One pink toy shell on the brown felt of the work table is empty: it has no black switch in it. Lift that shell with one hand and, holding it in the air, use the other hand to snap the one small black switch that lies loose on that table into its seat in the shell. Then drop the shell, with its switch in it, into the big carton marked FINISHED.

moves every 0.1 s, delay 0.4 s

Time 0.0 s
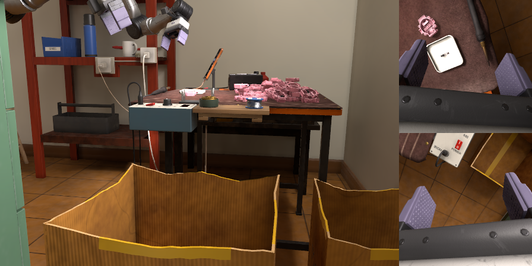C512 R444481520542590513546491412094e351458544 L473488644478585452428520567094e426462723

hold
B504500500
B514500500
B529500500
B544500500
B555500500
B561500500
B564500500
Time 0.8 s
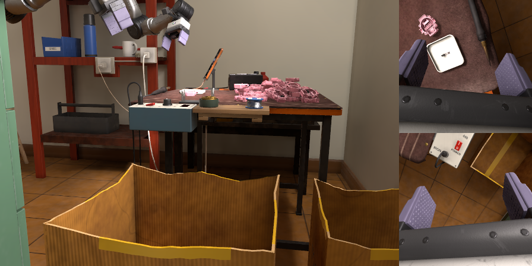C512 R446481519542590513546491412094e353458544 L475488644478585452428520567094e428462723

B563500501
B558500501
B549500500
B537500500
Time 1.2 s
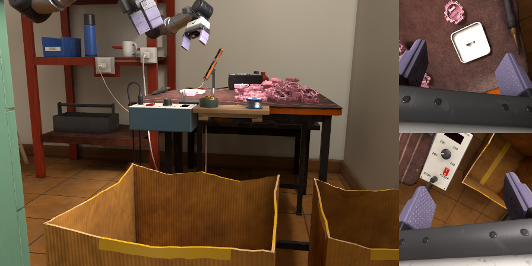C512 R466481516542590513546491412094e373459540 L495488640478585452428520567094e448462719

B523500500
hold
hold
hold
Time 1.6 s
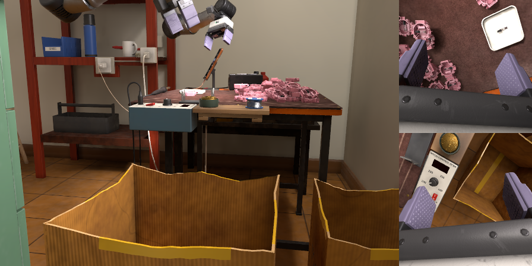C512 R493481511542590513546491412094e397458536 L522487635479585452428520567094e472462715

hold
hold
hold
hold
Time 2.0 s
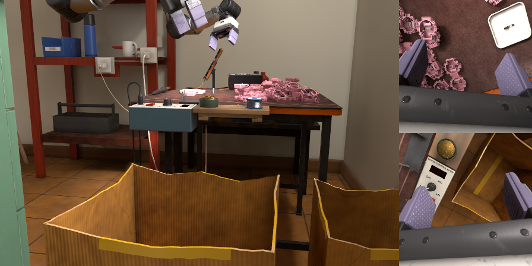C512 R495481510542590513546491412094e403458534 L524488634478585452428520567094e477462713

hold
Le506496506
Le513490514
Le519486520
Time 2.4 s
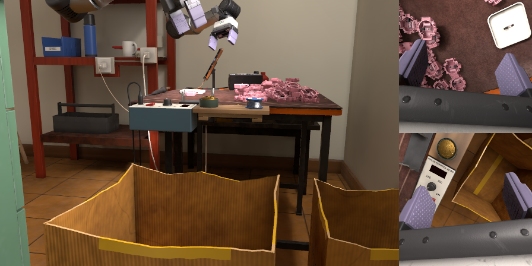C512 R496481510542590513546491412094e403458535 L524488634478585452428520567094e477462713

Le520484520
R500500502500499500471 L500500500499499500460e517486517
R500501507501495499500 L497499499498497502460e506492512
R501503514501491499500 L492499499496495504460
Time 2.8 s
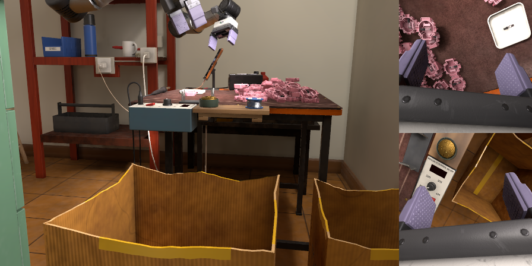C512 R496481510542590513546491412094e403458535 L524488634478585452428520567094e480460716

R501504522502486498500 L488499499493492506460
R501505527502483498500 L486499499492490507460
R501505529503481498500 L486499499491489507460
R501505529503481498500 L487499499491489507460
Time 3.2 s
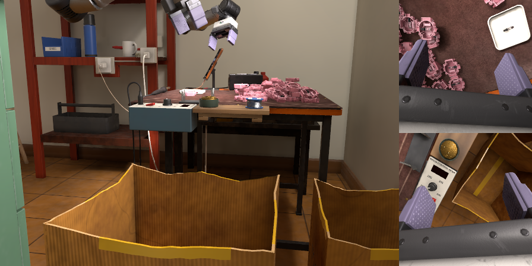C512 R496481512542589516550491414089e403458535 L524488634478584450426520565087e486455723

R501505528503482498500 L487499499491489507466
R501505529503482498500 L487498498490489506500
R501505529504481499500 L486499498490488505500
R501505528504481499500 L487499499490488505500
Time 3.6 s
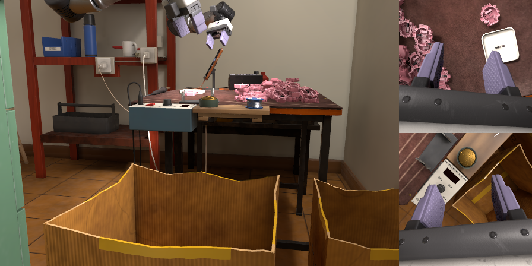C512 R497483523539588528569492428065e402458534 L518487634479575437416519551051e478457726

R501505528503482499500 L487498499490488505500
R501505528503482499500 L487498499491488504500
R500505529504481499500 L487499499491488503500
R500505528504481500500 L487499499491488503500
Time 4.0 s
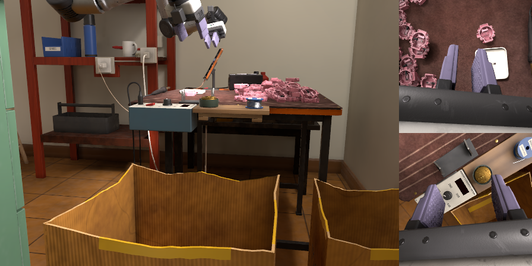C512 R497485535532585542585493448065e403458534 L513487633484564425408517534022e467460728

R500505528504481500500 L487499499491487502500
R500505528503482500500 L487499500491487502500
R500504528503482500500 L486501500491487502500
R500505527503482501500 L487501500492486501500
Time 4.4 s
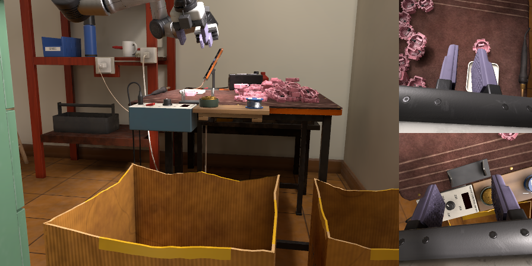C512 R497487546521583553596494472065e407458533 L508486633494553415402515516022e455461730

R500505527504481501500 L487503500492486501500
R500505527504481501500 L488503500493486500500
R500505527503482501500 L488505500494485500500
R499504527503482501500 L488506500494485500500
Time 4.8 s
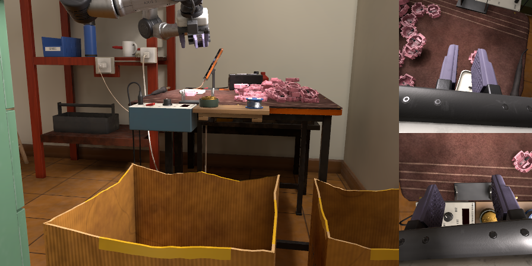C512 R498489558506580560600495498065e413459532 L502486633509542410401512496022e440461730

R499504526503482502500e523500500 L489509500495485500500
R500504527503481502500e526496494 L491511501496485500500
R500505526503481502500e528494493 L493512501496485500500
R500505525503482502500e529495495 L494513501496485500500
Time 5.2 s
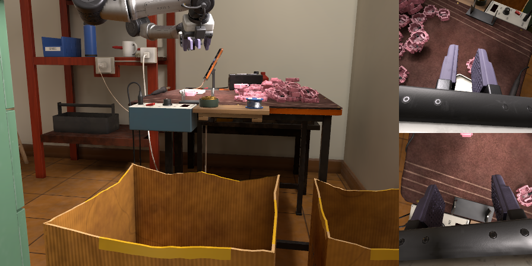C512 R498492569488577563597496524065e421460533 L497487633528533410404511474022e425460728

R500506525503482502500e530495498 L495514501497484500500
R500506525502482502500e531495501 L497516501498484501500
R499506525502482503500e532494504 L499515500499484501500e500500500
R500506524502481503500e533495506 L500516501500484501500e522503518
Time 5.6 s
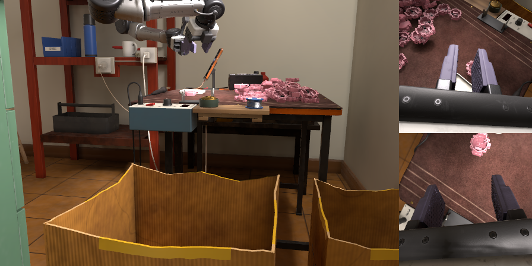C512 R497494580469574560587497549065e431459532 L494492633546528416412508454022e412458723

R500506524502481503500e534494509 L501517504500484502500e522504515
R501507524502482503500e533494511 L502518505501484503500e506503497
R499508521501482503500e533493513 L501516502500485503500e488503479
R498509519501482503500e533493516 L500517500500485503500e483503473
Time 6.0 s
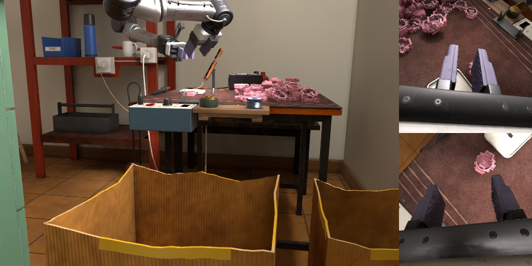C512 R497496590452570552572498569065e443457532 L492498633564526428424506435022e408457721

R499510520501482503500e533492518 L502517502500485503500e485502472
R500512521501482503500e532492522 L504516503501484504500e487502472
R499514520501481503500e531492525 L503517503501484505500e488502471
R498516517501481503500e529492528 L502517502501485505500
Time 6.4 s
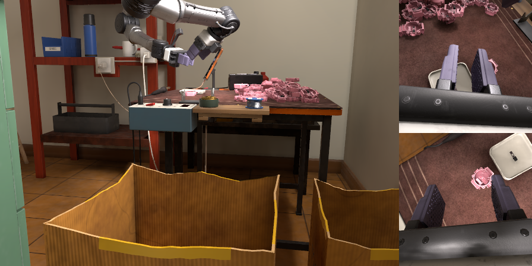C512 R497499599437567539551499586065e457455537 L493505635577529444440504420022e412459721

R497519513500482503500e527492529 L501517502501486506500
R498523510499482503500e523493532 L502518503501486507500
R497530507500483503500e517498537 L502521502501488509500
R495536505500485503500 L502523502502490510500
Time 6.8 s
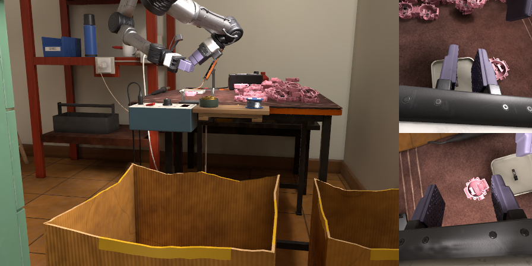C512 R497505608426563521527499596065e470452545 L494512636586534462459502409022e406460710

R494536503500491502500 L501521501502495510500
R495529501 L500516500502498509500
R497517499 L500509500
L500503499
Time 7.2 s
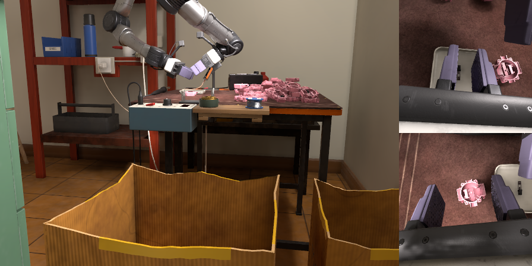C512 R496515611420559502502499600065e480449559 L495520637587544479476500403022e403460698

hold
R501500501500500499500
R500501500 L501501500
R497508500 L504505499500499500500
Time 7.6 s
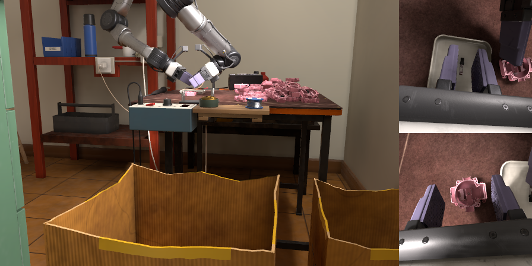C512 R494525612419558498497500600065e480451570 L495525637583553483480500402022e403460690

R494514500 L508510499
R494516500 L508512499500499501500
R496514500 L506512500
R498510500 L503509499
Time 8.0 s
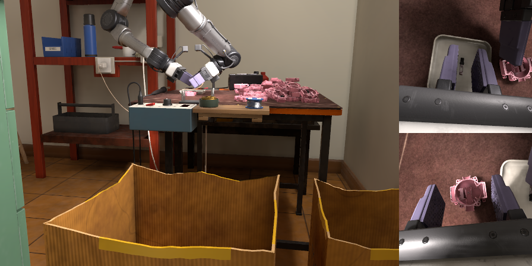C512 R494526612419559498497500600065e480451570 L495526637583553483480500402022e403460690

R499506500 L501506500
L500502500
hold
hold
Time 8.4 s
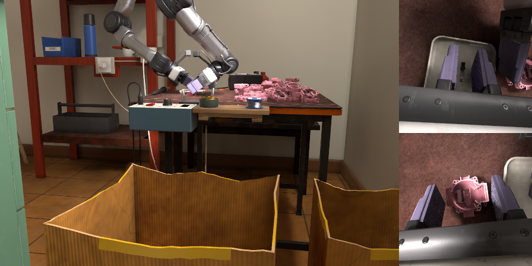C512 R492532612419559498497500600065e479452575 L498530636583553484481500402022e407462689

R500500499500501500460 L500500500500500500478
R500500500500501500460
R500500500500500500460
R500500501500500500460
R500500500500500500460
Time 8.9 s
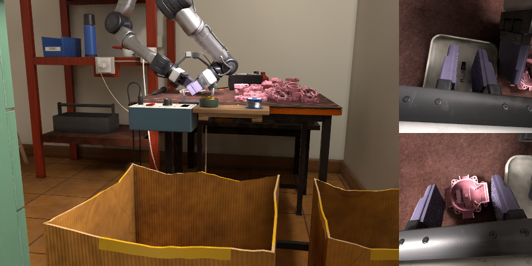C512 R491533612419559498497500600065e479452576 L498531636583553484481500402022e408463689

R500500500500500500490
R500500500500500500490
R500500500500500500490
R500497500 L500497500
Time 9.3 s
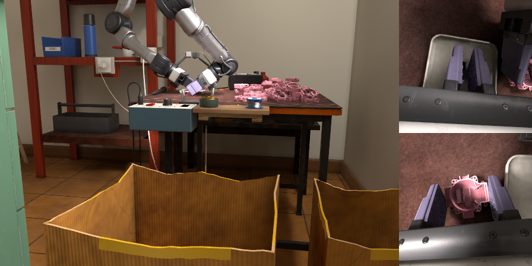C512 R491533612419559498497500600057e479452576 L498531636583553484481500402007e408463689

R500488500500501500500 L500488500
R500479500500504500500 L499478499500502500500
R500477500500510500500 L498467498500506500500
R500480502500516501500 L495461497500510499500
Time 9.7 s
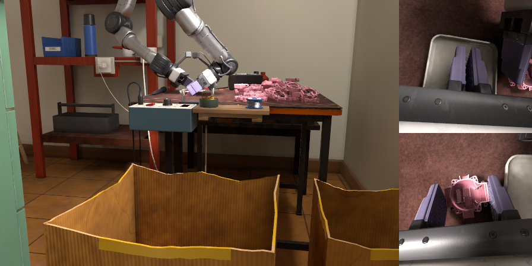C512 R491533612419559498498500600057e479452576 L498531636583553484481500402006e408463689

R500481504500518501500e492501469 L489460495500513499500
R500482504500518500500 L482463492500515499500
R500482502500518500500 L475466488500516500500
R499483501500518501500 L471470486500516500500
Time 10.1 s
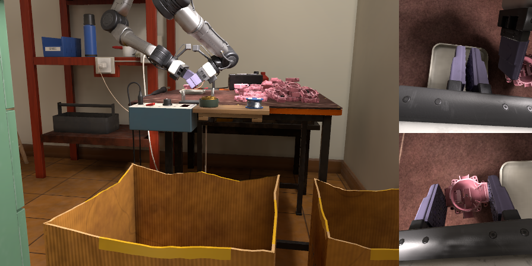C512 R492525612420559505507500600057e478453567 L498521635582553479476500403006e403460690

R499483501501518501500 L470473484500516500500
R499483501501518500500 L474477482499515500500
R498483500500518500500 L487486475499514500500
R498484498500517500500 L500496471500512500500
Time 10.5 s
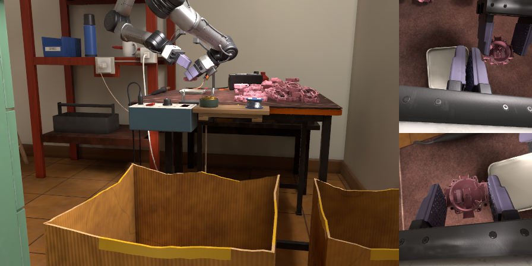C512 R492518613424559525532500595057e473453554 L490506632576553463456500410006e402459706

R498487498500515500500 L511504474500508500500
R499490498501511500500 L514507482
R498495500 L509506492500501500500
R499499500500502501500
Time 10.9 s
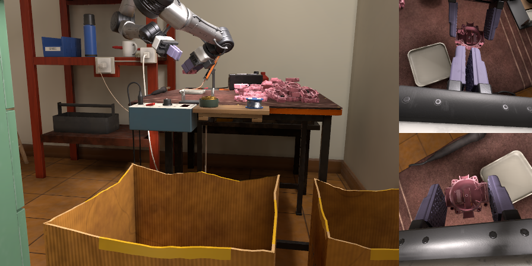C512 R491511614432559544555500584057e466454544 L481498623567553448439500421006e407458716

R499500501
L501500501
L503500498
L510500492499500499500
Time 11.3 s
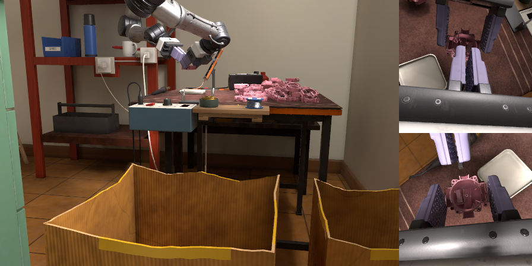C512 R490507613439559553565500576057e460454538 L485500617564553445435500424006e416463713

L517499486498500498500
L520499484498500497500
L519501484498500498500
L513505489
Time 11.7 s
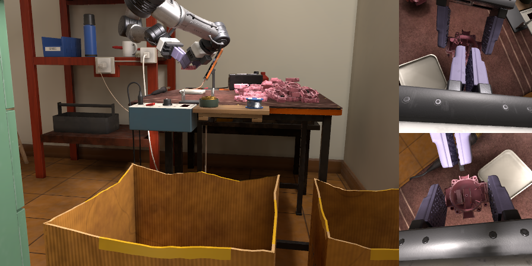C512 R490507613439559553565500576057e460454538 L486501617564553445435500424006e417463713

L507507494499500499500
L503508498
L501507499
L501506500
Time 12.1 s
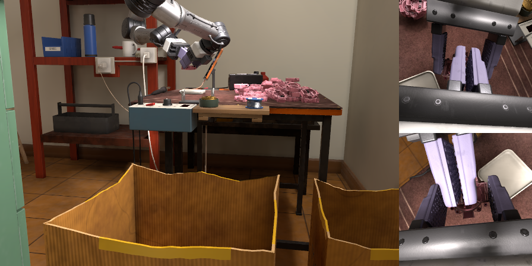C512 R490507613439559553565500576057e460454538 L494501610566549443435500424006e422466708

L500505500
hold
hold
hold
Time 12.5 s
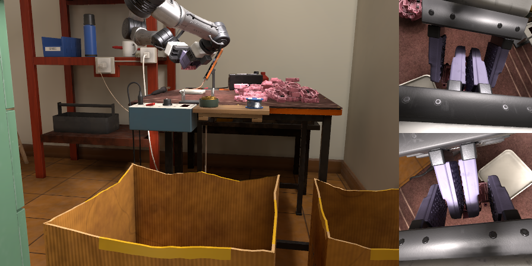C512 R490507613439559553565500576057e460454538 L495504609566548443435500424006e423467705

hold
L500501500500499501510
L500501500500499500507
L500500500500500500500
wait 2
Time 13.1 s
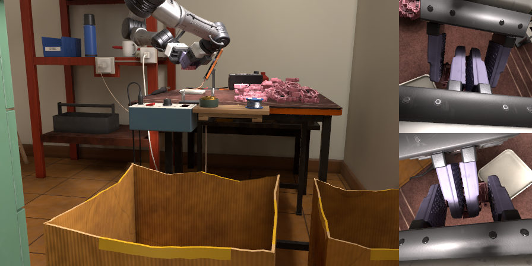C512 R490507613439559553565500576057e460454538 L495505609566548443435500424006e423467705

L501501500
L500500500
L501497499
L501495499
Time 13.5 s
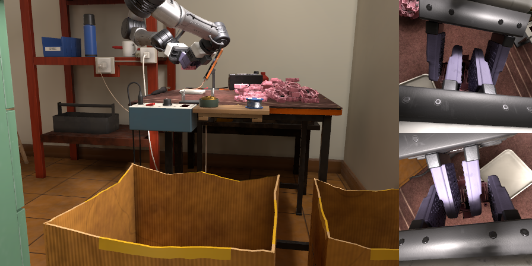C512 R490507613439559553565500576057e460454538 L494505609566548443435500424013e422467704

L501495499
hold
hold
L499500500500500500487
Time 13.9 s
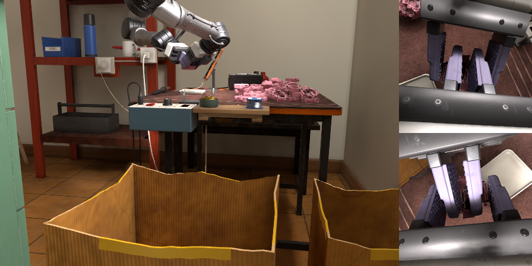C512 R490507613439559553565500576057e460454538 L495504609566549443435500424013e423467705

hold
L500500500
hold
hold
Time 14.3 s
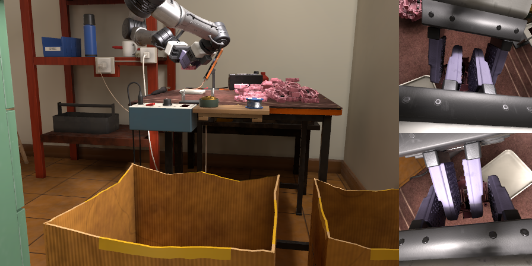C512 R490507613439559553565500576057e460454538 L495503609566548443435500424013e423467705

hold
hold
L500501500
L500503499
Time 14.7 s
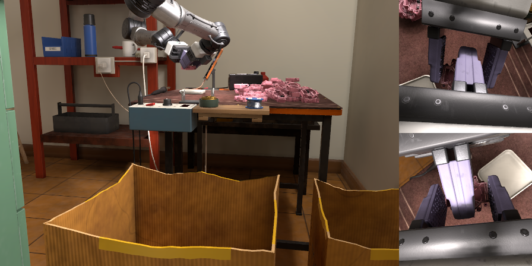C512 R490507613439559553565500576057e460454538 L495503609566548443435500424000e423467705

L501505499
L500506499
L500504500
hold
hold
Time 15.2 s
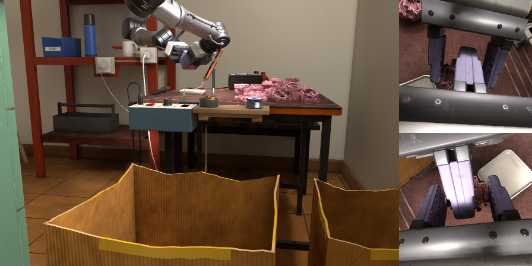C512 R490507613439559553565500576057e460454538 L495504609566548443435500424000e423467704

L491491508
L482482516
L472481525
L470487526
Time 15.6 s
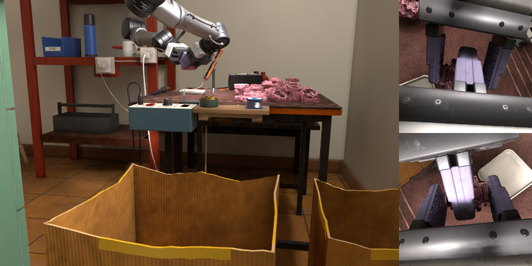C512 R490508613439559553565500576057e460454538 L495505609567548443435500424000e423467704

L479493518
L492497506
hold
hold
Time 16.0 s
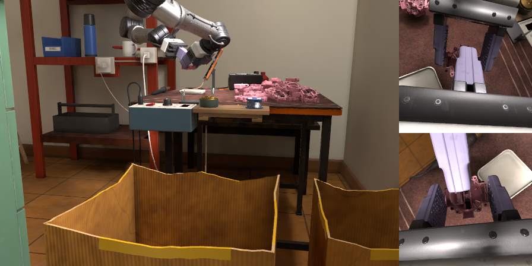C512 R490507613439559553565500576057e460454538 L490500613566548443435500424000e418464711

R499500487500502500500 L491483508500500500540
R498500474500505500500 L481464516500500500540
R498500463500511500500 L475455520500500500540
R499499460500516500500 L477457518500500500540e479481522
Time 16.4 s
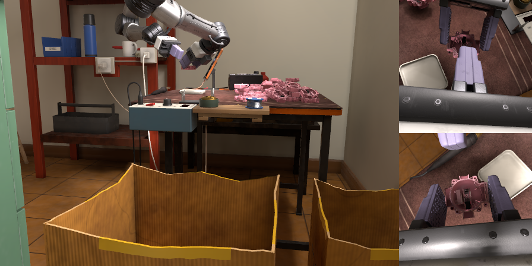C512 R490507613439559553565500576057e460454538 L483498619566548443435500424000e413461715

R500499463500519500500 L486472511500500500540
R500499467500519500500 L495489504500500500540
R501500471500519500500e473490474 L500499500500500500535
R502500471500519500500e474488476
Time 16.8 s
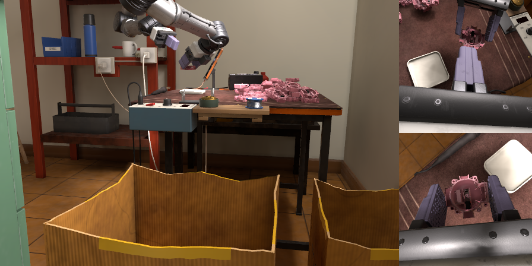C512 R490507604443559557571500571057e455453531 L477486624566549443435500424000e408457722

R501500471501520500500
R500499471501520500500
R500500470500519500500
R501499470500519500500
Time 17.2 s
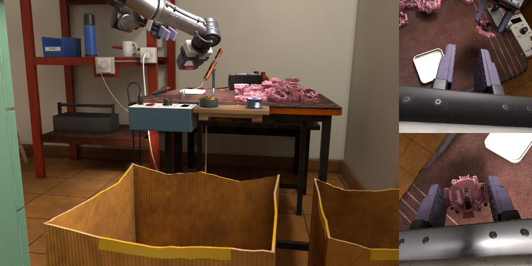C512 R490507592458559569585500552057e443449519 L474479627566549443435500424028e405454726

R501500470500520500500
R501500470500520500500
R501500469500519500500
R501499469500519500500
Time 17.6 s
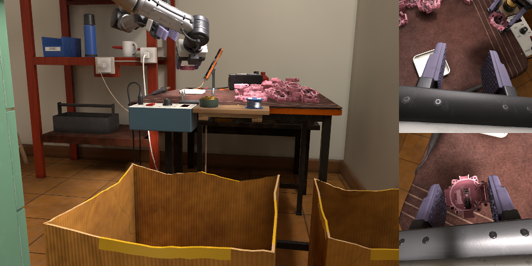C512 R490507580478559578596500527057e432444511 L474479627566549443435500424049e405454726

R501499469500520500500
R501500469500520500500
R501500469500519500500
R501500469500519500500
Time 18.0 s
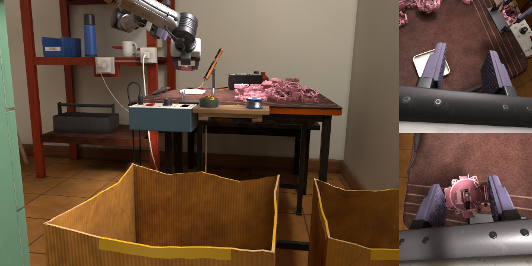C512 R490506565503559581600500496057e421439505 L474479627566549443435500424049e405454726

R501500468500519500500
R501500468500520500500
R500500468500520500500
R500500468500520500500
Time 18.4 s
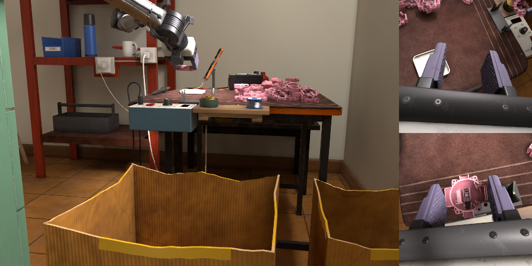C512 R491506553525559577595500468057e412434502 L474479627566549443435500424049e405454726

R500501468499519500500
R500502468499519500500
R500503468500519500500
R500504467500520500500
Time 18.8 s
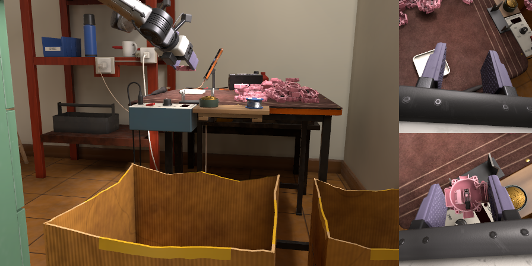C512 R491506539545559567583501444057e405430501 L474479627566549443435500424049e405454726

R500505467500520500500
R499505468500520500500
R499506468500520499500
R498507468500519500500
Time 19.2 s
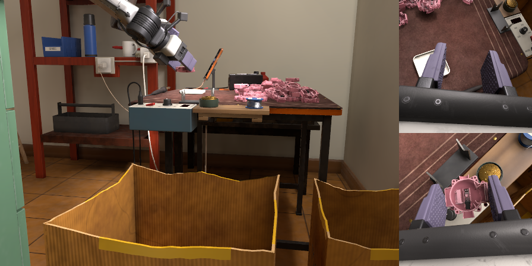C512 R491507526562559552564500423057e398428501 L474479627566549443435500424049e405454726

R498509468500519500500
R498510468499520500500
R498511469499520500500
R497513470500520500500
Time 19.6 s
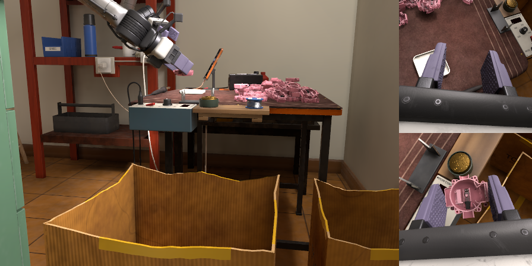C512 R490509512574559533540500408057e393430505 L474479627566549443435500424049e405454726

R497515470500519500500
R497516471500519500500
R497517473500520500500
R496519474500520500500
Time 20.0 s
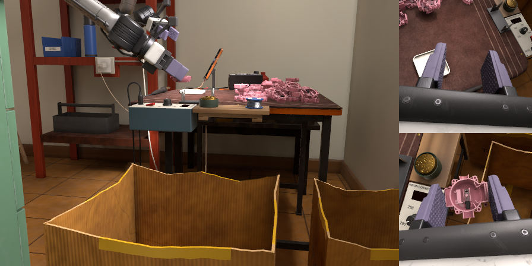C512 R489513499580559511514500401057e390434509 L474479627566549443435500424049e405454726

R495520474499520500500
R495521474499520500500
R495525471500519500500
R494529469500518500500
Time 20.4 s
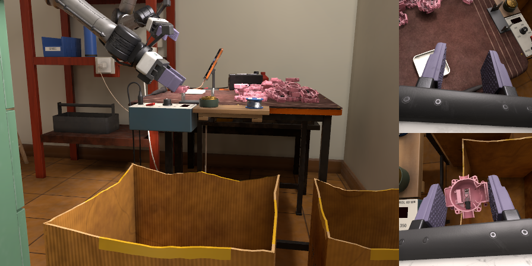C512 R488518489580559492490500401057e391440514 L474479627566549443435500424049e405454726

R494527471500513501500
R495523477500508501500
R497513486
R499506495
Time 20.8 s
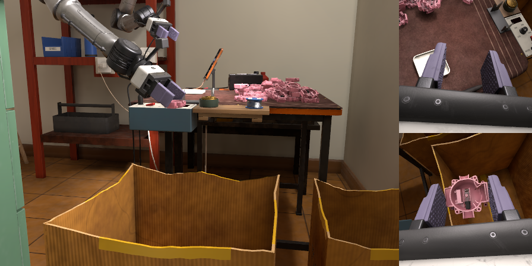C512 R485528476574559467460500409057e396449522 L474479627566549443435500424049e405454726

hold
hold
hold
R500503500e499503499 L500504500e500504500
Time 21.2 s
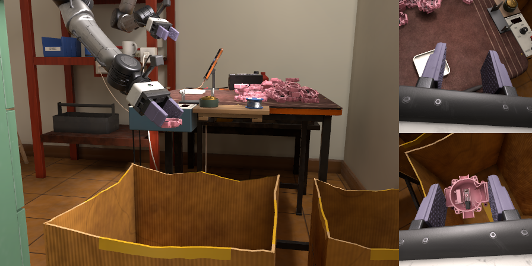C512 R483537467569559458448500415057e407457530 L474479627566549443435500424049e405454726

R500510500e499510499 L500510500e500510500
R500518500e499517499 L500518500e500518500
R500523500e502523501 L500523500e499522500
R500528500e507527505 L500528500e499523499
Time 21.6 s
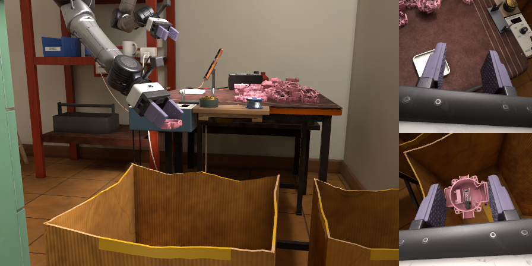C512 R483538467569559458448500415057e408457530 L474479627566549443435500424049e405454726

R500526500e505525504 L500526500e499522500
R501523500e501523501 L500523500e500522500
R500522500e500522500 L500522500e500522500
R499523500e500522500 L500523500e500522500
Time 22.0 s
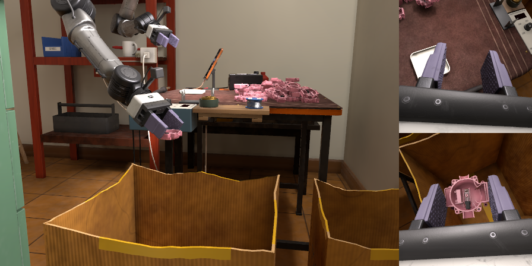C512 R483546467569559458448500415057e408463530 L474487627566549443435500424049e405460725

R500522500e499521499 L500522500e500522500
R500521500e499521499 L500521500e500522500
R500520500e499521500 L500520500e500522500
R500521500e500522501 L500521500e500522500
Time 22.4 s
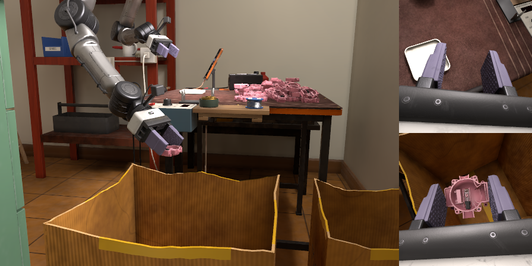C512 R483556467569559458448500415057e410473531 L474497627566549443435500424049e404469725

R500521500e499521499 L500521500e500522500
R500517500e494518496 L500517500e501522501
R500510500e492512495 L500509500e501516501
Re495504497 Le500507500
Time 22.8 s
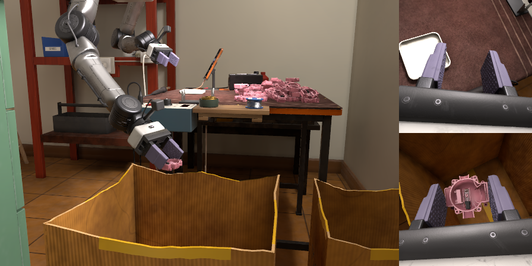C512 R483564467569559458448500415057e409482531 L474506627566549443435500424049e404478725

hold
hold
hold
R500500500
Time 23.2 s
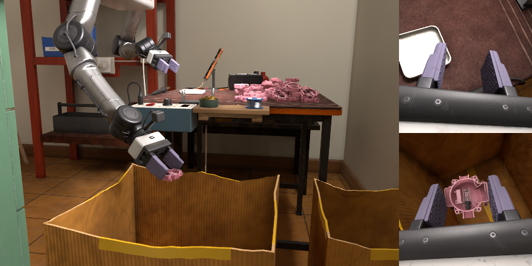C512 R483570467569559458448500415057e408490530 L474512627566549443435500424049e405486726

R500500500500500500527
hold
hold
R500500500
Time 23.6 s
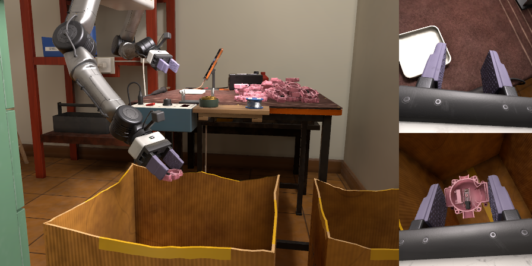C512 R484570467569559458448500415057e407490529 L474512627566549443435500424049e405486726

hold
hold
hold
hold
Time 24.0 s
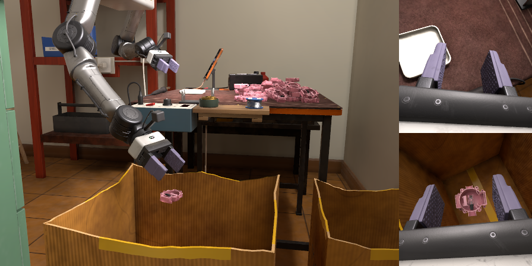C512 R484570467569559458448500415072e407490529 L474512627566549443435500424049e405486726

R498495500
R496485502
R493473503
R491464504
R490459505
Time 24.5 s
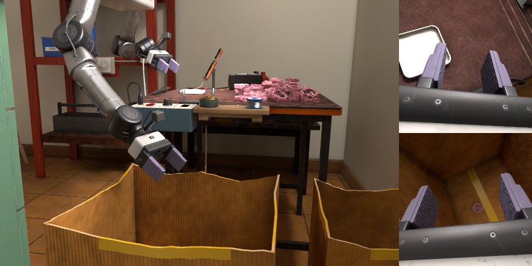C512 R483570467569559458448500415084e407490529 L474512627566549443435500424049e405486726

R491458506e470462473
R492462506e476466478
R494469505e484470480
R496480503e492478485
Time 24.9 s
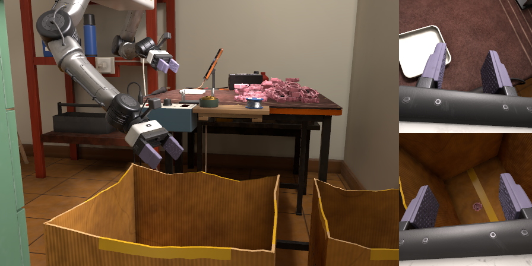C512 R482563468569559458448500415084e396481521 L474512627566549443435500424049e405486726

R499490500e497489493
Re499498499
hold
L500500500
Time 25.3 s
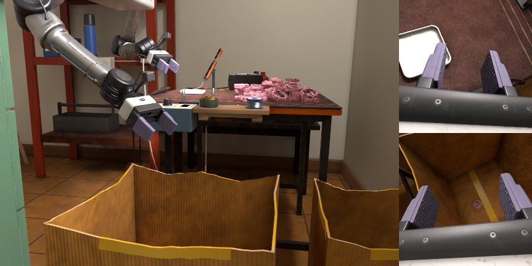C512 R477545471569559458448500415084e386466511 L474512627566549443435500424049e405486726

hold
hold
R500500500
hold
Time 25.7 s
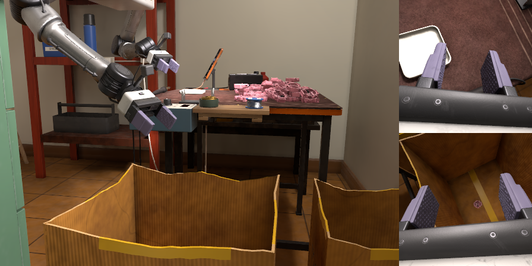C512 R477543471569559458448500415084e385463509 L474512627566549443435500424049e405486726

hold
hold
hold
hold
hold
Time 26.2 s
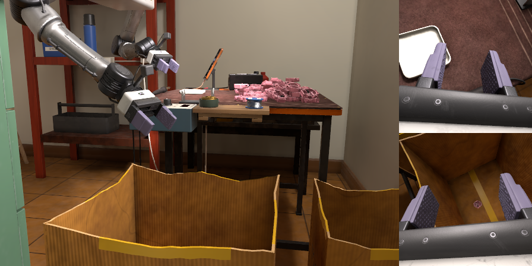C512 R477543471569559458448500415084e385463509 L474512627566549443435500424049e405486725

hold
hold
hold
hold
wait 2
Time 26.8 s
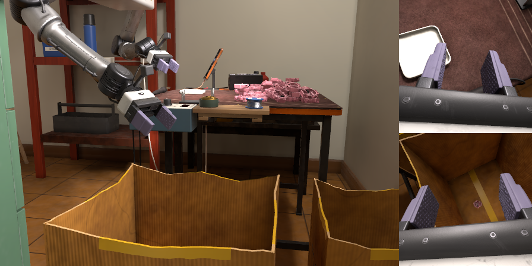C512 R477543471569559458448500415084e385463509 L474512627566549443435500424049e405486725

done
